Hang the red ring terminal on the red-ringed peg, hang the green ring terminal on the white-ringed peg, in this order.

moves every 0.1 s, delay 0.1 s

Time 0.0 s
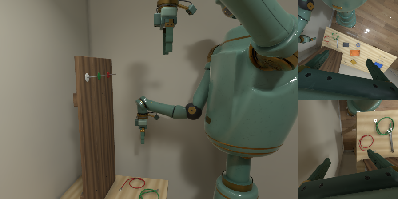C510 R485607518500600499501499400110e553557492 L511488414500600501501501400110e528451345

hold
Re502502505
Re504504513
Re506504517
L501499500
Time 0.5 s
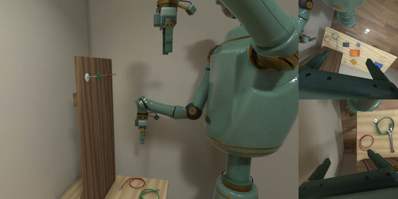C510 R485607518500600500501500400110e554558496 L511488414500600501501501400110e528451345

hold
hold
hold
B498503505
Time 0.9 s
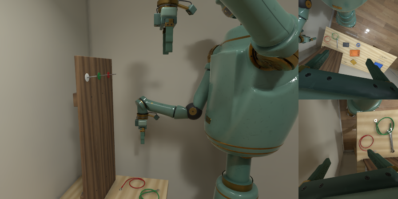C510 R485607518500600499501499400110e554558497 L511488413500600501501501400110e528451345

B492509516
B485516531
R503497497 B480522544
B476526551
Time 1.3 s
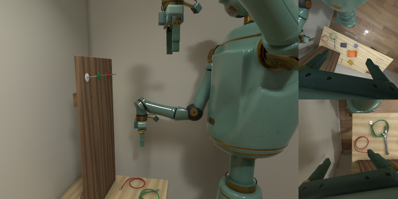C510 R485607503500600499509499400110e555558488 L519488401500600501509501400110e542451334

B476527551
B478524546
B484518535
B491510520
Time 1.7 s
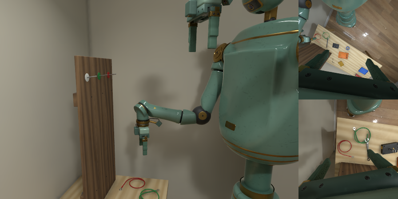C510 R488607478500600500522500402110e559558473 L535488381500600501522501402110e566451319

hold
hold
hold
hold
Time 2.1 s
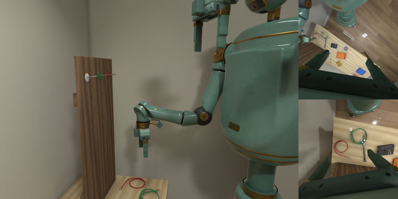C510 R487607477500600499523499403110e560558472 L536488381500600501523501403110e568451318

hold
hold
hold
hold
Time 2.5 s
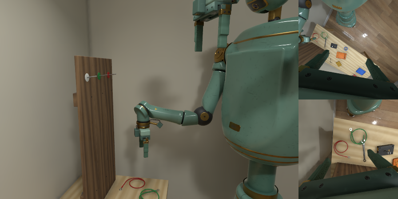C510 R487607476500600499523499403110e560558472 L536488380500600501523501403110e568451318

R500502500 L500502500
R501506500e500507500 L501506499e502504500
R501513500e500515500 L501513499e502509500
R501520500e500521500 L500519500e502516500
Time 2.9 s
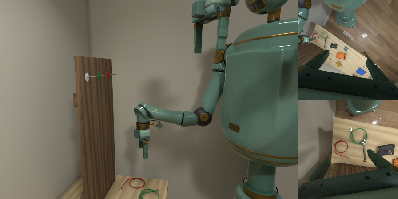C510 R488610476500600499523499403110e560561472 L536491380500600501523501403110e569453318

R500525500e500522499 L499524501e500520499
R500526500e500522499 L500527500e499522499
R500523500e500522499 L501524500e499521499
R500522500e500522499 L501522500e499520499
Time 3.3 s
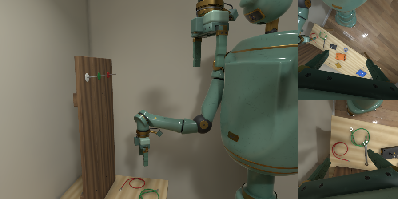C510 R487621476500600499523499403110e560571471 L536502381500600501523501403110e568462317

R500520501e500522500 L500520500e499519499
R501520501e500522500 L500519500e499520499
R501520500e500522500 L500520500e498520499
R501521500e499522500 L501521500e498520499
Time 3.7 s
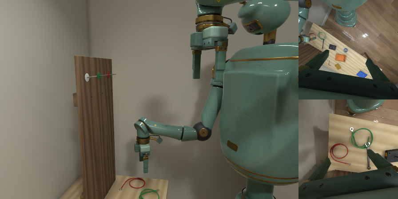C510 R488630476500600499523499403110e560580471 L536510380500600501523501403110e568471317

R500519500e499522500 L501520500e498520499
R500520500e499522500 L500520500e498520499
R500520500e499522500 L500519501e498519499
R500520500e499522500 L501519501e498520499
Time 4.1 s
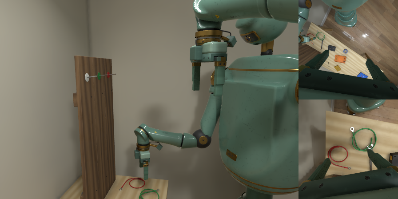C510 R487639476500600499523499403110e560589471 L536519380500600501523501403110e567479316

R500518500e499523501 L501518500e498520499
R500514500e499523502 L501515500e499518500
R500508500e499516502 L501509500e500511500
hold
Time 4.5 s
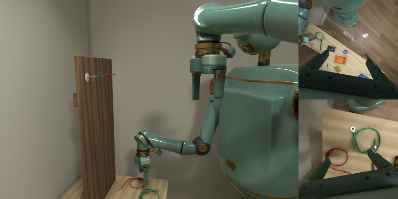C510 R487645476500600499523499403110e559598472 L536525380500600501523501403110e567486316

hold
L501500500
hold
hold
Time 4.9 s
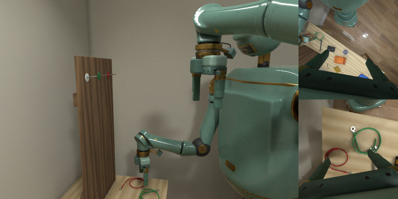C510 R487645476500600499523499403110e559598472 L536525381500600501523501403110e567486316

R501498499503498500460
R502495499507495500460
R503491498511491500460
R504488496513486500462
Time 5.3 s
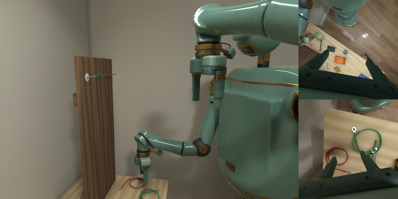C510 R488643476499600508530508405065e560598472 L536525381500600501523501403110e567486316

R506484494516478498500
R507483494518471496500e503503509
R507483495518467493500e501502511
R507485496517466491500e502501504
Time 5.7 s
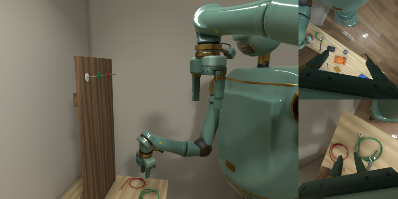C510 R491636473495595532564527428032e562599474 L536525380500600501523501403110e567486316

R506487498515465488500e505500489
R505490498514464486500e506500485
R503492499512464483500
R500494500510463481500
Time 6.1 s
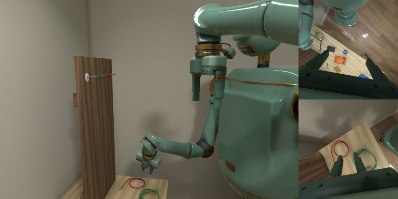C510 R493631473491588547595522476032e564599470 L536525380500600501523501403110e567486316

R499496501507462479500
R499497501505462478500
R499498501502462478500
R499499500500462478500e499500500
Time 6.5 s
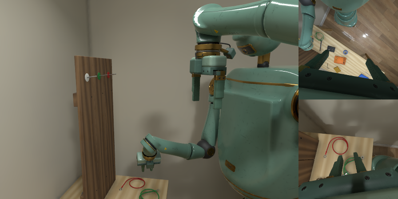C510 R492630473491587549594492532032e564599468 L536525380500600501523501403110e567486316

R501500500499462479500
R504500499499461480500
R507500498500461480500e506502503
R508499498500460481500e506503507
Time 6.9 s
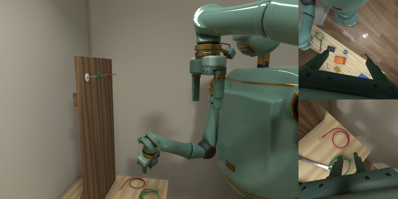C510 R493630473491589544556468576032e566600468 L536525381500600501523501403110e567486316

R507499498500460482500e507503507
R506499499500460483500e507502505
R501500500499460484500e505501500
R495501502498459484500
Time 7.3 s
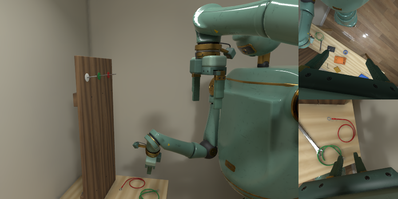C510 R495630472489592538496462592032e568600470 L536525381500600501523501403110e567486316

R487502504497459485500
R479503507496460486500
R471505509494461487500
R465506511492462488500
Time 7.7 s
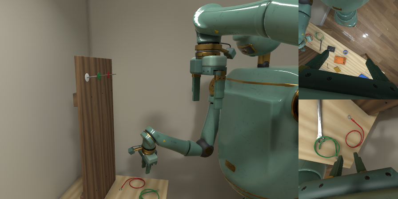C510 R487631474490596526438473574032e561599475 L536525381500600501523501403110e567486316

R462507512490463490500
R461508511489465491500
R466511509489471494500
R472512508490477496500
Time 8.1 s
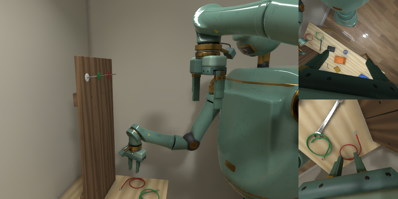C510 R471635479495600508407492537032e545593482 L536525381500600501523501403110e567486316

R482513505493485498500
R490511502496492499500
R496507501498497500500
R499502500499499501500
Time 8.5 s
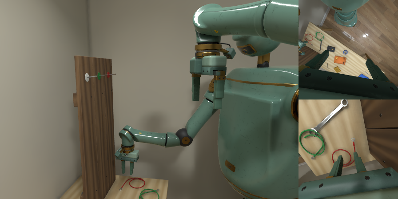C510 R466640480497600501403497523032e540589482 L536525381500600501523501403110e567486316

R500500500
hold
R500501500
R497507499
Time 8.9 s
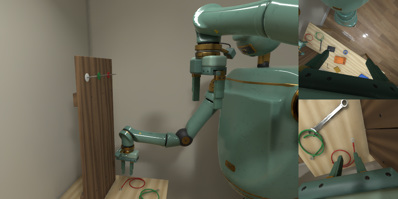C510 R466640480496600500403496522032e540589482 L536525381500600501523501403110e567486316

R494515499
R490522499
R489526499501499500500
R491527499
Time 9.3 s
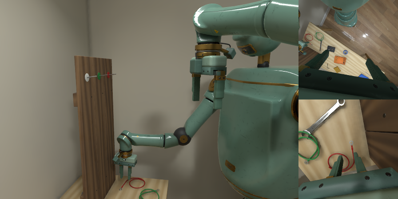C510 R462649480497600501402497522032e536586479 L536525381500600501523501403110e567486316

R494525499
R497520499
R499514499
R499509500500500501500
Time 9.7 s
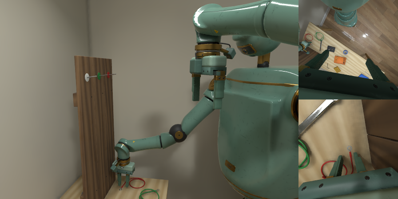C510 R460658479497600501402497522032e531582478 L536525381500600501523501403110e567486316

R500506500
hold
hold
R501501500500500500468
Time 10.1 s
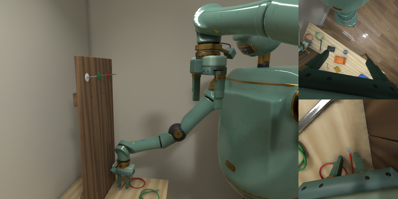C510 R460659479496600501402496521032e531582478 L536525381500600501523501403110e567486316

hold
hold
hold
hold
R499500500500500501500
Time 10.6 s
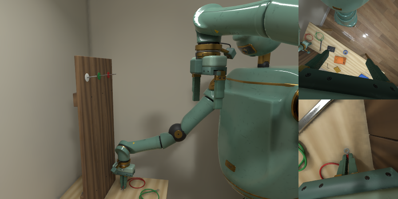C510 R460659479497600501402496521006e531582478 L536525381500600501523501403110e567486316

hold
hold
R500493500
R500484500500501501500
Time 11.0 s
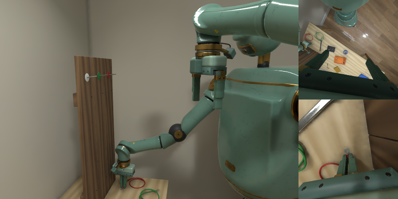C510 R460659479496600501402496521006e532582478 L536525381500600501523501403110e567486316

R500473501501501503500
R500462501501502506500
R499451501502504512500
R499442502503505517500
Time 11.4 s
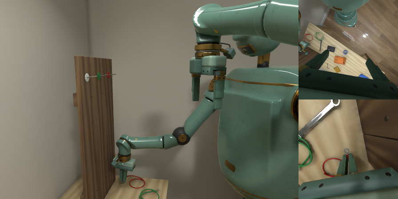C510 R460646479488599502404488524006e540589478 L536525381500600501523501403110e567486316

R500438502503507521500
R501436502502509524500
R503436503500510524500
R505436503499510522500
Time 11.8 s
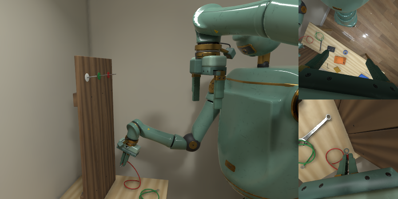C510 R460620480458591507415458533006e552596475 L536525381500600501523501403110e567486316

R506436503497511520500
R509437503495512518500e504500488
R511437503493514515500e497496487
R512437503491515513500e489493488
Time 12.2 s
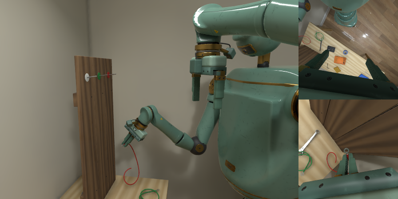C510 R464594481436576510436440549006e555596471 L536525381500600501523501403110e567486316

R512437503488516512500e481489488
R511438502486518511500e475484484
R507437500483521510500
R502436498480523511500
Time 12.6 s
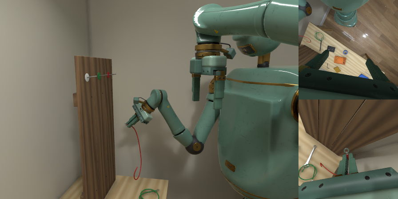C510 R468568482427567514461443572006e545590464 L536525381500600501523501403110e567486316

R492436496480525515500
R485437496481524519500
R482436498484519523500
R486435500486513526500
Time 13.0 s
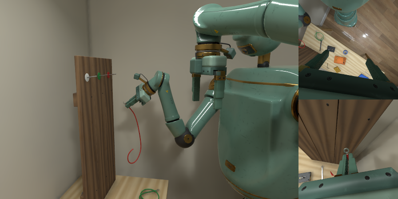C510 R465541481420555521500464593006e532577458 L536525380500600501523501403110e567486316

R500439501486507528500
R514446501485502527500
R516461501487499523500
R510475502490498518500
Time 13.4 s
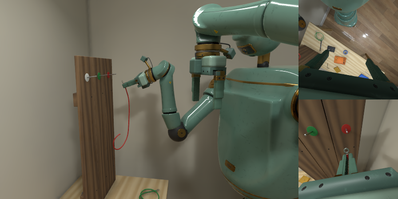C510 R466518481406528520518489598006e528573459 L536525381500600501523501403110e567486316

R500488502494498513500
R493495503497499508500
R494499502
hold
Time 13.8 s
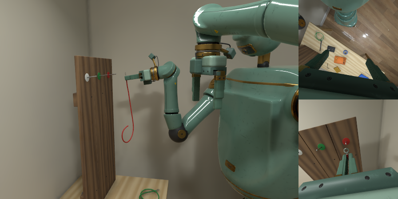C510 R465513482402514516517500599006e530576462 L536525381500600501523501403110e567486316

hold
hold
hold
hold
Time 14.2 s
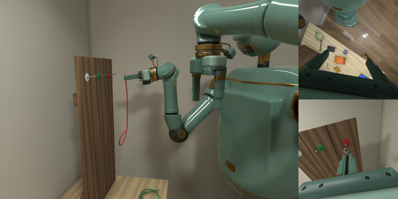C510 R465513482402514516516500599006e530576462 L536525380500600501523501403110e567486316

hold
hold
hold
hold
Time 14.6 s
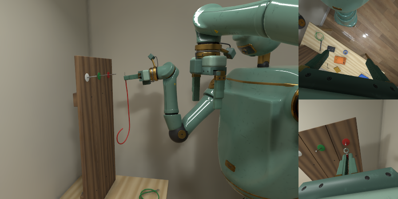C510 R465513482402514516516500599006e530576462 L536525380500600501523501403110e567486316

R492499501
R485499501
R482499502
R484500503
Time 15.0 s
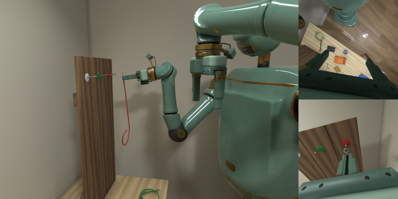C510 R461513482402514516516500599006e529575463 L536525381500600501523501403110e567486316

R487500502
R491500502
hold
hold
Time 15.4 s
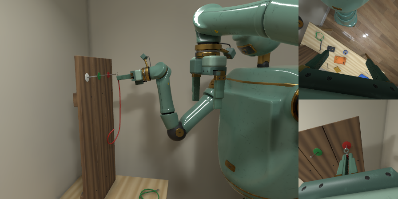C510 R456513483402514516517500599006e528575464 L536525381500600501523501403110e567486316

hold
hold
hold
R501499499
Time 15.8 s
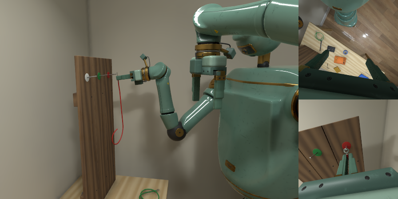C510 R456513483402514516517500599006e528575464 L536525381500600501523501403110e567486316

hold
hold
hold
hold
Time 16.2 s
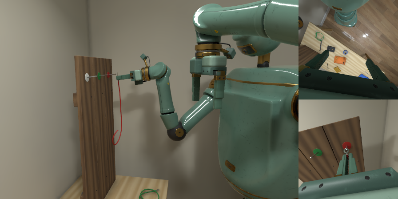C510 R456513483402514516517500599006e528575463 L536525380500600501523501403110e567486316

hold
hold
hold
R499500501
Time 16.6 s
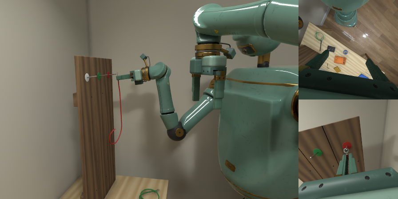C510 R456513483402514516517500599006e528575463 L536525381500600501523501403110e567486316

R497501502
R496501502
R494501501
R491501501
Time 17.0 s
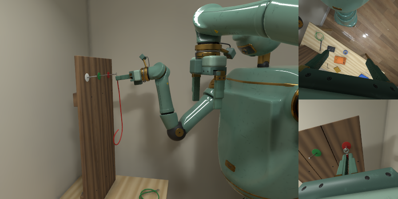C510 R454514483402514516517500599006e528575464 L536525381500600501523501403110e567486316

R489501502
R487501503
R486501503
R490501502
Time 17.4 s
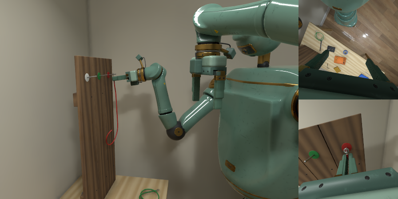C510 R449514484402514516517500599006e527574465 L536525381500600501523501403110e567486316

R495500501
hold
hold
hold
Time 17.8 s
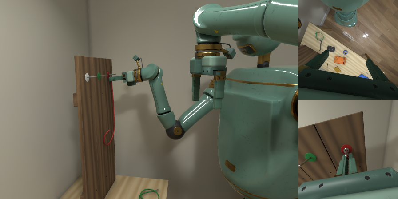C510 R447515484402514516517500599006e526574465 L536525380500600501523501403110e567486316

hold
hold
hold
hold
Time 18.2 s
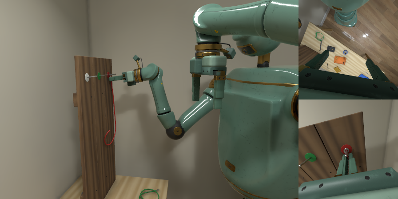C510 R447515484402514516517500599006e526574465 L536525381500600501523501403110e567486316

hold
R500500501500500500540
R500500501500500500540
R501499500500500500540
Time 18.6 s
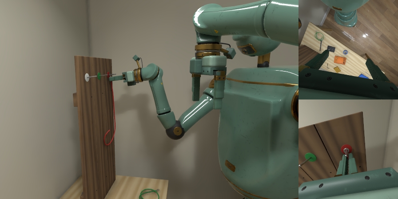C510 R447515484402514516517500599029e526574465 L536525380500600501523501403110e567486316

R501499500500500500524
hold
hold
hold
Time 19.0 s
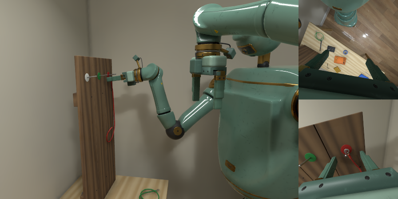C510 R447515484402514516517500599068e526574465 L536525380500600501523501403110e567486316

R506499499
R513498497
R524496496
R534495495500501500460
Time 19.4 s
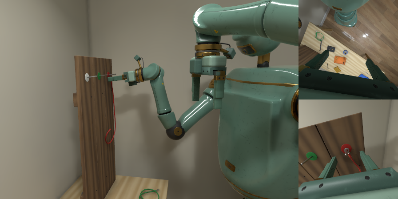C510 R450514484402514516517500599068e527575465 L536525381500600501523501403110e567486316

R545495494499506498460
R553496493499512496462e505498482
R547502495498518495500e505498482
R532511500496523494500e506500486
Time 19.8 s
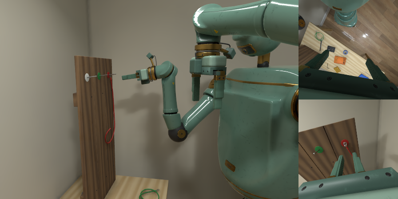C510 R470512481405517527528500596025e530575459 L536525381500600501523501403110e567486316

R517522506492526495500e509506494
R508532508488528499500e514512499
R506544509483527504500e519522507
R507554508480526509500e524528515
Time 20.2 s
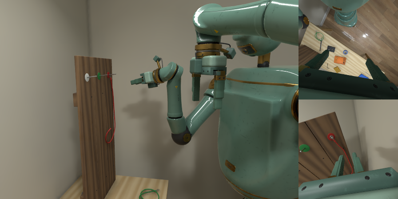C510 R476523484422527557561511579025e536581459 L536525381500600501523501403110e567486316

R509560507478523513500e530530518
R510561505476521516500e533528520
R511562502475518518500e532525523
R512562500475517519500e531522527
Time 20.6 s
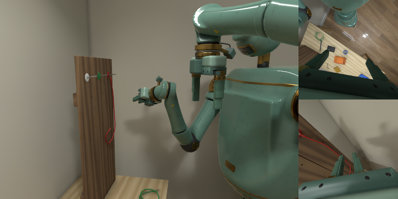C510 R480549486437535569576546546025e549593469 L536525381500600501523501403110e567486316

R514562497473517519500e529518527
R514561494471517519500e528513524
R515561490469516518500e530512515
R516560487468517517500e531510510
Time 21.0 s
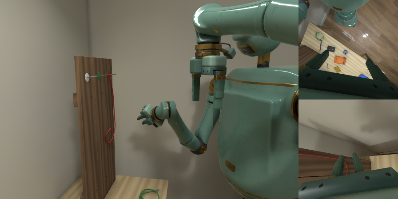C510 R485575484443546568565576503025e561600479 L536525381500600501523501403110e567486316

R517558486468518515500e529508508
R517557485468518513500e527506508
R517555486468518510500e523505510
R516553487469518506500
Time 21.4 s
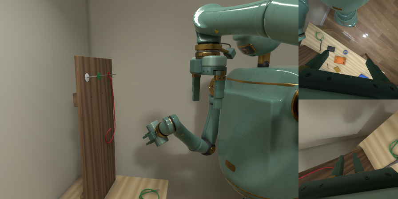C510 R492600478448564556543577453025e573603484 L536525380500600501523501403110e567486316

R516550489470518501500
R516547491472516496500
R515542493474513491500
R514537495476510487500
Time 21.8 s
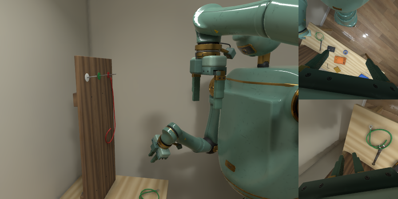C510 R499621474461585537528549417025e577603490 L536525381500600501523501403110e567486316

R513533497478507484500e502500500
R512530498480504482500e497499501
R510525499483502484500e494499500
R508522499487501486500
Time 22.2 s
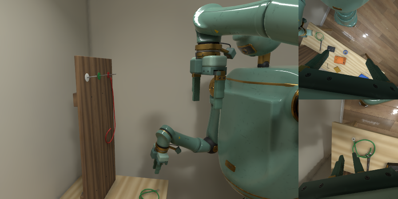C510 R504634473486598512527515405025e577603490 L536525381500600501523501403110e567486316

R505518500491500490500
R503515500494499494500
R502510500497499497500
hold
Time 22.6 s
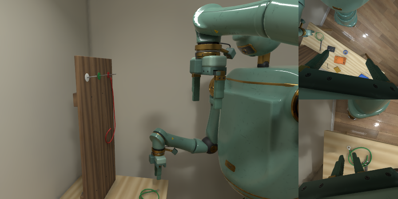C510 R506642473500600500528500404025e576603488 L536525381500600501523501403110e567486316

hold
hold
hold
R501506500500498500496
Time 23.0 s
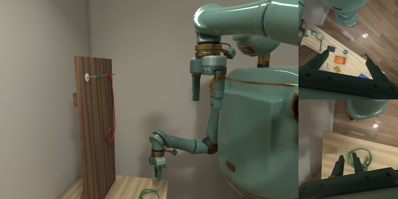C510 R506642473500600500528500404025e576603488 L536525381500600501523501403110e567486316

R503513500501497500500
R504522500e510501490
R505527500500499500500
R505526501
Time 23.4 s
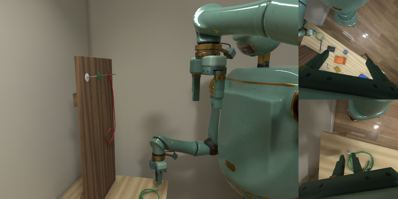C510 R508651473500600500531500405021e579603484 L536525381500600501523501403110e567486316

R503522501
R501517500
R499512499
R496506499
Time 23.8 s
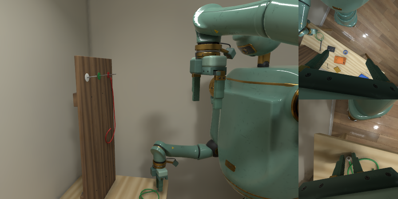C510 R508659473500600500531500405021e580603480 L536525381500600501523501403110e567486316

R493502499
R490500497
R489500497e490499500
R490500497e490499501
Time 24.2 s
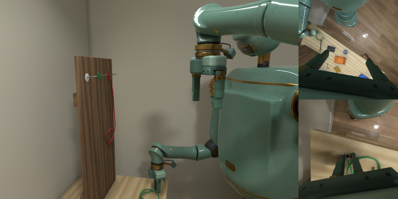C510 R504659472500600500531500405021e577603479 L536525380500600501523501403110e567486316

R491499498
R493499498
R496500498
R499500499
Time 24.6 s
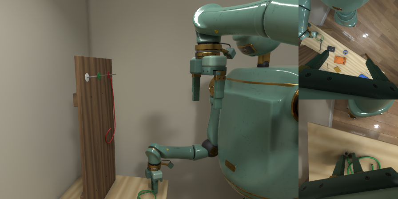C510 R501659471500600500531500405021e574602479 L536525381500600501523501403110e567486316

hold
hold
R497500500500499500496
R495500500500499500493
R494500500500499500500
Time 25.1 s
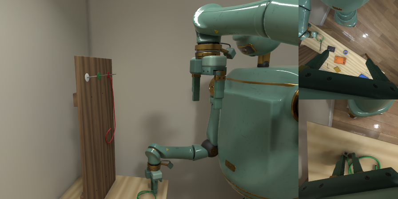C510 R501659471500600500532500405014e572602478 L536525380500600501523501403110e567486316

R495501500500499500500
hold
R498501500500499501486
hold
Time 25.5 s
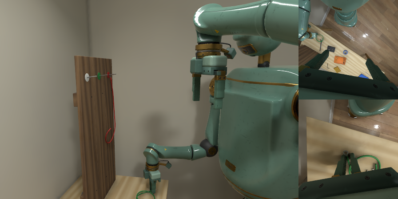C510 R499660471500600500533500406006e571602478 L536525381500600501523501403110e567486316

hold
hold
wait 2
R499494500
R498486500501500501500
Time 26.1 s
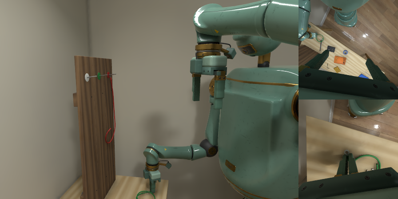C510 R499659471500600500534500406006e571602478 L536525380500600501523501403110e567486316

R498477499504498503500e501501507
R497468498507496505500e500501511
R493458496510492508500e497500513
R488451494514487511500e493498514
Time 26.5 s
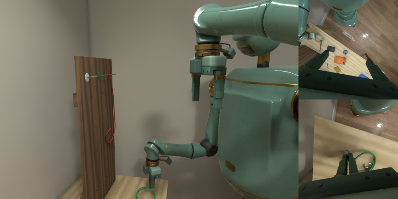C510 R498648470494600507537509408007e571602482 L536525381500600501523501403110e567486316

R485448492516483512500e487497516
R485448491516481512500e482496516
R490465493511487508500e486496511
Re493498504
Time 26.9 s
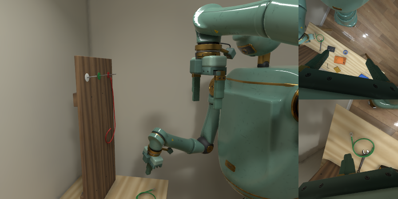C510 R492627467472593523554535423000e566601488 L536525380500600501523501403110e567486316

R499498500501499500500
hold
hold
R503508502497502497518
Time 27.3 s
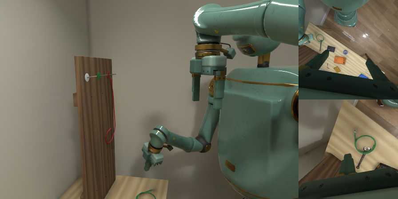C510 R492626466471593525555537425000e565601488 L536525381500600501523501403110e567486316

R505517505494504494500
R508526508490506491500
R509531509488508490500
R510533509488508489500e506502496
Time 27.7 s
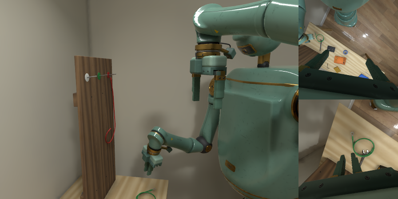C510 R494634469482597516553523418018e568602486 L536525381500600501523501403110e567486316

R510531508488508489500e502501498
R508525507490507491500
R506518505493505494500
R503509503496502497500
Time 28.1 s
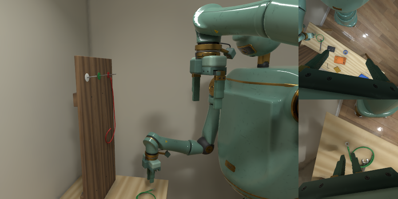C510 R497646472498600502545503411018e569602485 L536525381500600501523501403110e567486316

hold
hold
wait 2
R500500501
hold
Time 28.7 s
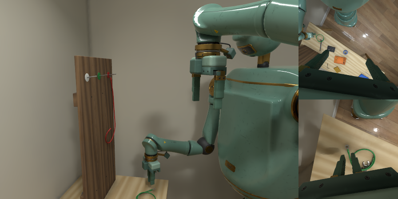C510 R498648472500600500544500410018e569602485 L536525381500600501523501403110e567486316

hold
hold
R499507500500500500497
R498514500500499500500
R498519499500498500500
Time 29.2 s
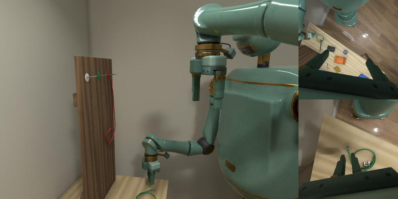C510 R497650473500600500545500410015e569602483 L536525381500600501523501403110e567486316

R499520499
R500518500501499500500e501500495
R501513500e500500498
R500508500e501500498
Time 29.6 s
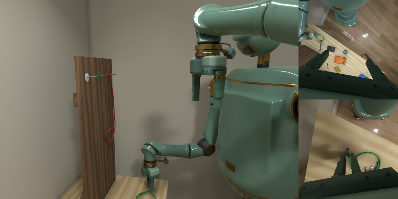C510 R497658472501600500547500411015e568602481 L536525380500600501523501403110e567486316

R500505500e501500498
R500502500
hold
R501502500
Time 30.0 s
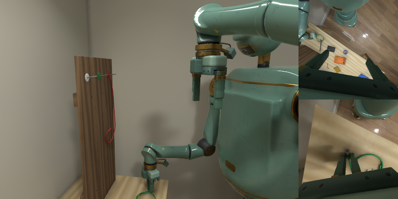C510 R497660472500600500547500412015e568602480 L536525381500600501523501403110e567486316

R501502500500500500485
hold
hold
hold
hold
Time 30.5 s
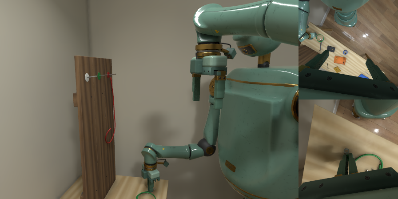C510 R497660472500600500547500412006e569602480 L536525380500600501523501403110e567486316

hold
R500495501
R499488501501500501500
R498477499503498503500
R496468497505496505500e501500510
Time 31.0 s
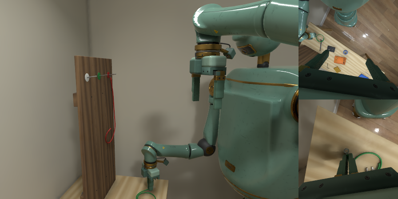C510 R496655472498600502548503412006e569602481 L536525381500600501523501403110e567486316

R492458495508493508500e499499513
R489451494511490512500e496499514
R487448491514486514500e493498514
R485448489515484514500e487496514
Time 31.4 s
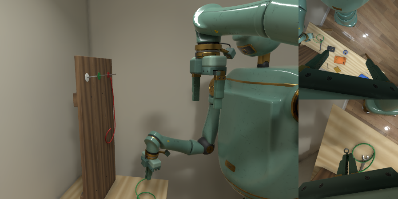C510 R492635469480597515557524422006e568602487 L536525381500600501523501403110e567486316

R484447488515483514500e482494512
R484447487514482514500e480494511
R483447486514481514500e478493509
R482447485514480514500e477492506
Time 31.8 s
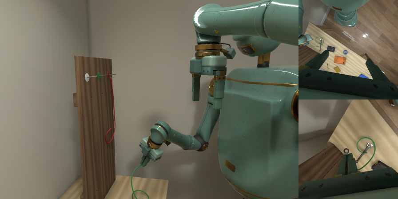C510 R486613464455586526567551446006e560599491 L536525381500600501523501403110e567486316

R483447484515480514500e478491503
R483447484515480513500e478490501
R483447483516479513500e477489499
R484447483516479512500e476488498
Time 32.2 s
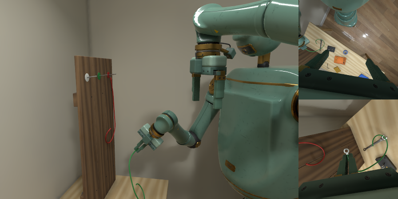C510 R479591457432569526566572480006e550595491 L536525381500600501523501403110e567486316

R484447482518480511500e475487497
R484447482520481510500e473484495
R484448481522481509500e472482493
R484449481524481507500e471480493
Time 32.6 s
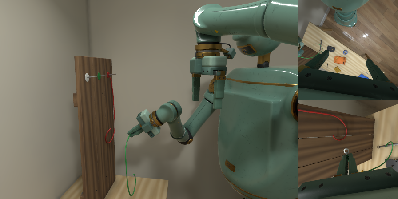C510 R472569449416551521554582520006e539588489 L536525381500600501523501403110e567486316

R485449481526482506500e471477491
R486449480528483505500e471474490
R487449480529484505500e472471490
R488449480530485505500e473469490
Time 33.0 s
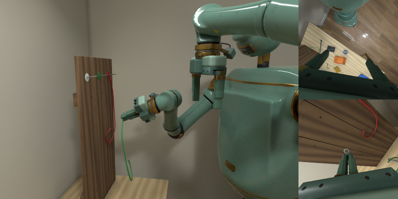C510 R466548441408536517538568563006e527577484 L536525381500600501523501403110e567486316

R490448480532486504500e474467489
R491448480533487504500e476465489
R492449480532489503500e478463490
R492452481531490503500e481463491
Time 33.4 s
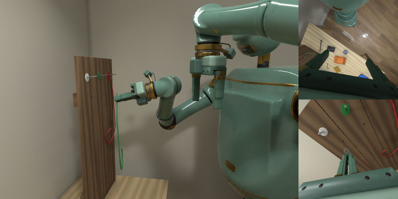C510 R461527432404523513520533592006e516562479 L536525381500600501523501403110e567486316

R490460485527492502500e485468493
R487470489521494502500
R486482494513496501500
R488492498506498500500
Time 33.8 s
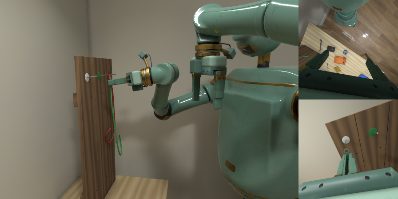C510 R456513427402516511511502599006e512552476 L536525380500600501523501403110e567486316

R494498500
hold
hold
hold
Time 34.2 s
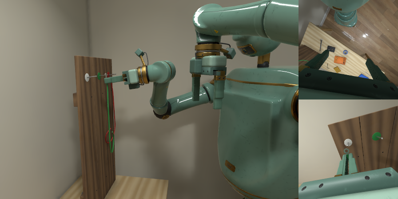C510 R455513427402516510511501599006e512551476 L536525381500600501523501403110e567486316

R500500501
hold
hold
hold
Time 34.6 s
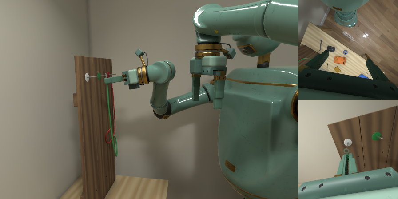C510 R455513427402516510511501599006e512552476 L536525381500600501523501403110e567486316

hold
hold
hold
hold
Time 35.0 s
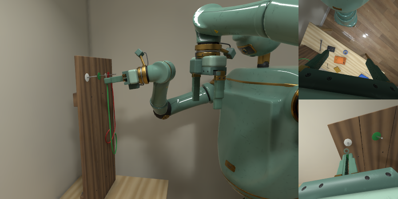C510 R455513427402516510511501599006e512552476 L536525380500600501523501403110e567486316

hold
hold
hold
hold
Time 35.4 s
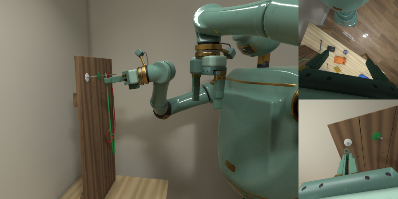C510 R455513427402516510511501599006e512552476 L536525380500600501523501403110e567486316

hold
hold
hold
hold
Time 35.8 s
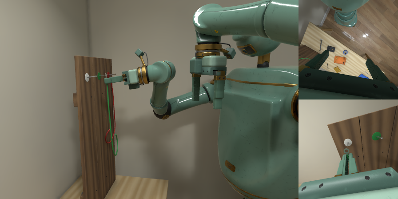C510 R455513427402516510511501599006e512552476 L536525380500600501523501403110e567486316

hold
hold
hold
hold
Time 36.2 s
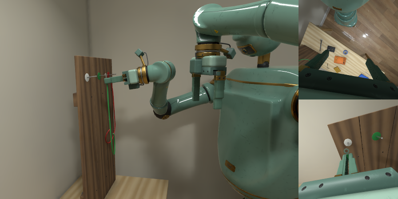C510 R455513427402516510511501599006e512552476 L536525380500600501523501403110e567486316

hold
hold
hold
R494500501
R487501503
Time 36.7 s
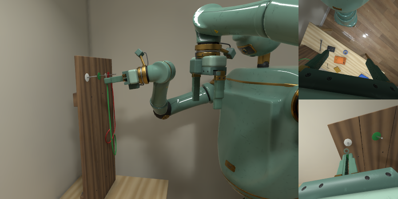C510 R454513427402516510511501599006e512552476 L536525380500600501523501403110e567486316

R485501503
R486501503
R489500503
R493500502
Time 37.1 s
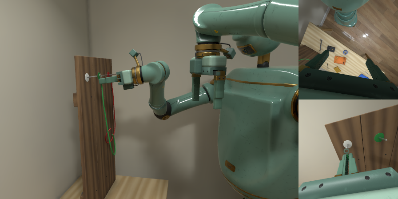C510 R448514428402516511511501599006e512553476 L536525381500600501523501403110e567486316

R497500501
hold
hold
hold
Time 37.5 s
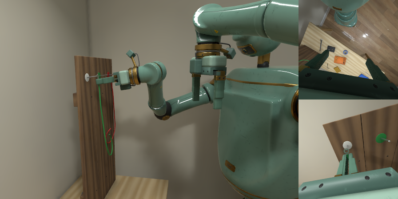C510 R446514428402516510511501599006e512553476 L536525380500600501523501403110e567486316

hold
hold
hold
hold
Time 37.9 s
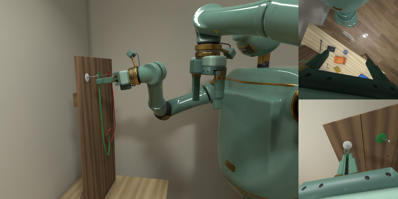C510 R447514428402516510511501599006e512553476 L536525381500600501523501403110e567486316

hold
hold
R499499501
R497500501
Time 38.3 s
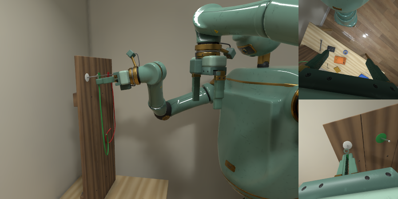C510 R446514428402516510511501599006e512553476 L536525380500600501523501403110e567486316

R495500502
R494500502
R492501502e499499503
R490502502e499499503
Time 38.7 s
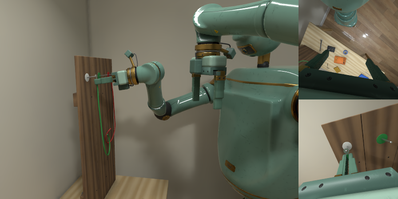C510 R444514429402516511511501599006e512553476 L536525381500600501523501403110e567486316

R487501502
R487500503
R491500502
R496500501
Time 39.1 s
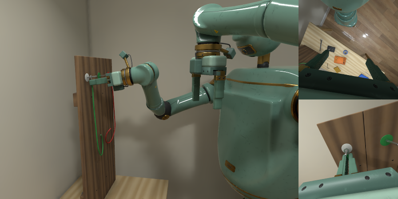C510 R438515430402516511511501599006e512552476 L536525380500600501523501403110e567486316

R499500500
hold
hold
hold
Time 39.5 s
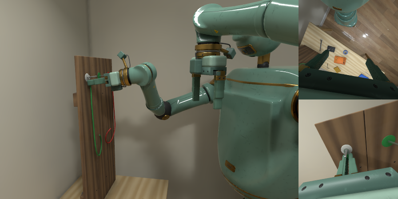C510 R438515430402516510511501599006e512553476 L536525380500600501523501403110e567486316

hold
hold
hold
hold
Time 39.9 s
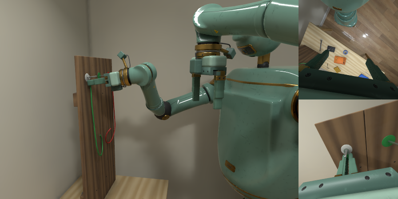C510 R438515430402516511511501599006e512553476 L536525381500600501523501403110e567486316

hold
R501499501500500500540
R501499501500500500540
R500499500500500500540
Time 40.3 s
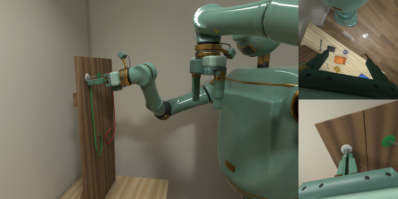C510 R438515430402516511511501599023e512553476 L536525380500600501523501403110e567486316

R500499500500500500530
hold
R501500500
hold
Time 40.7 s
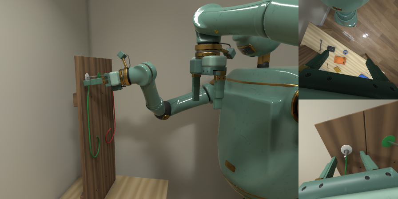C510 R438515430402516511511501599069e512552476 L536525380500600501523501403110e567486316

R504500499
R509499499
R516498498
R522498496
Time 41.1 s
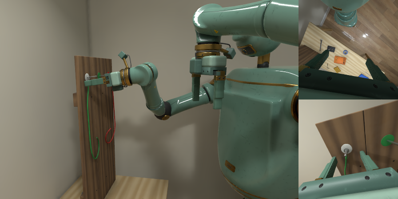C510 R440515430402516510511501599069e512553477 L536525380500600501523501403110e567486316

R530500495e500500503
R537502493e500500504
R537504494
R534506494500500500500
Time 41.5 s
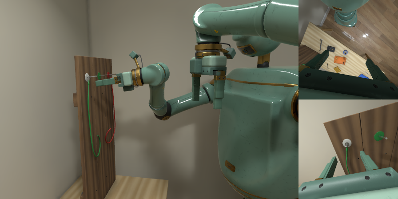C510 R453515427402516510510501599069e512553477 L536525381500600501523501403110e567486316

R528506495
R521505496
R513503498
Re499497501
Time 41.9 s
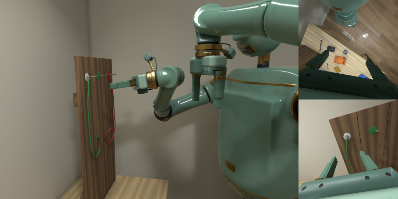C510 R464518426402516510510501600069e513555477 L536525380500600501523501403110e567486316

hold
hold
hold
hold
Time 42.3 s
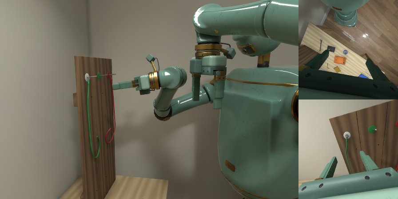C510 R465518426402516510510501599069e513554477 L536525381500600501523501403110e567486316

hold
hold
hold
hold
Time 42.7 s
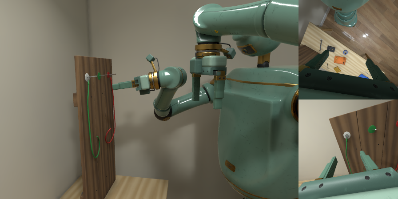C510 R465518426402516510510501599069e512554477 L536525381500600501523501403110e567486316

hold
hold
hold
hold
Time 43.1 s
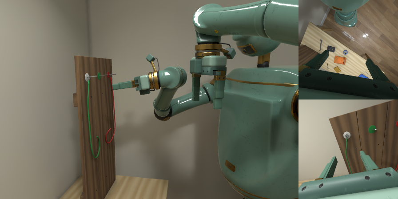C510 R465518426402516510510501599069e512554477 L536525380500600501523501403110e567486316

done
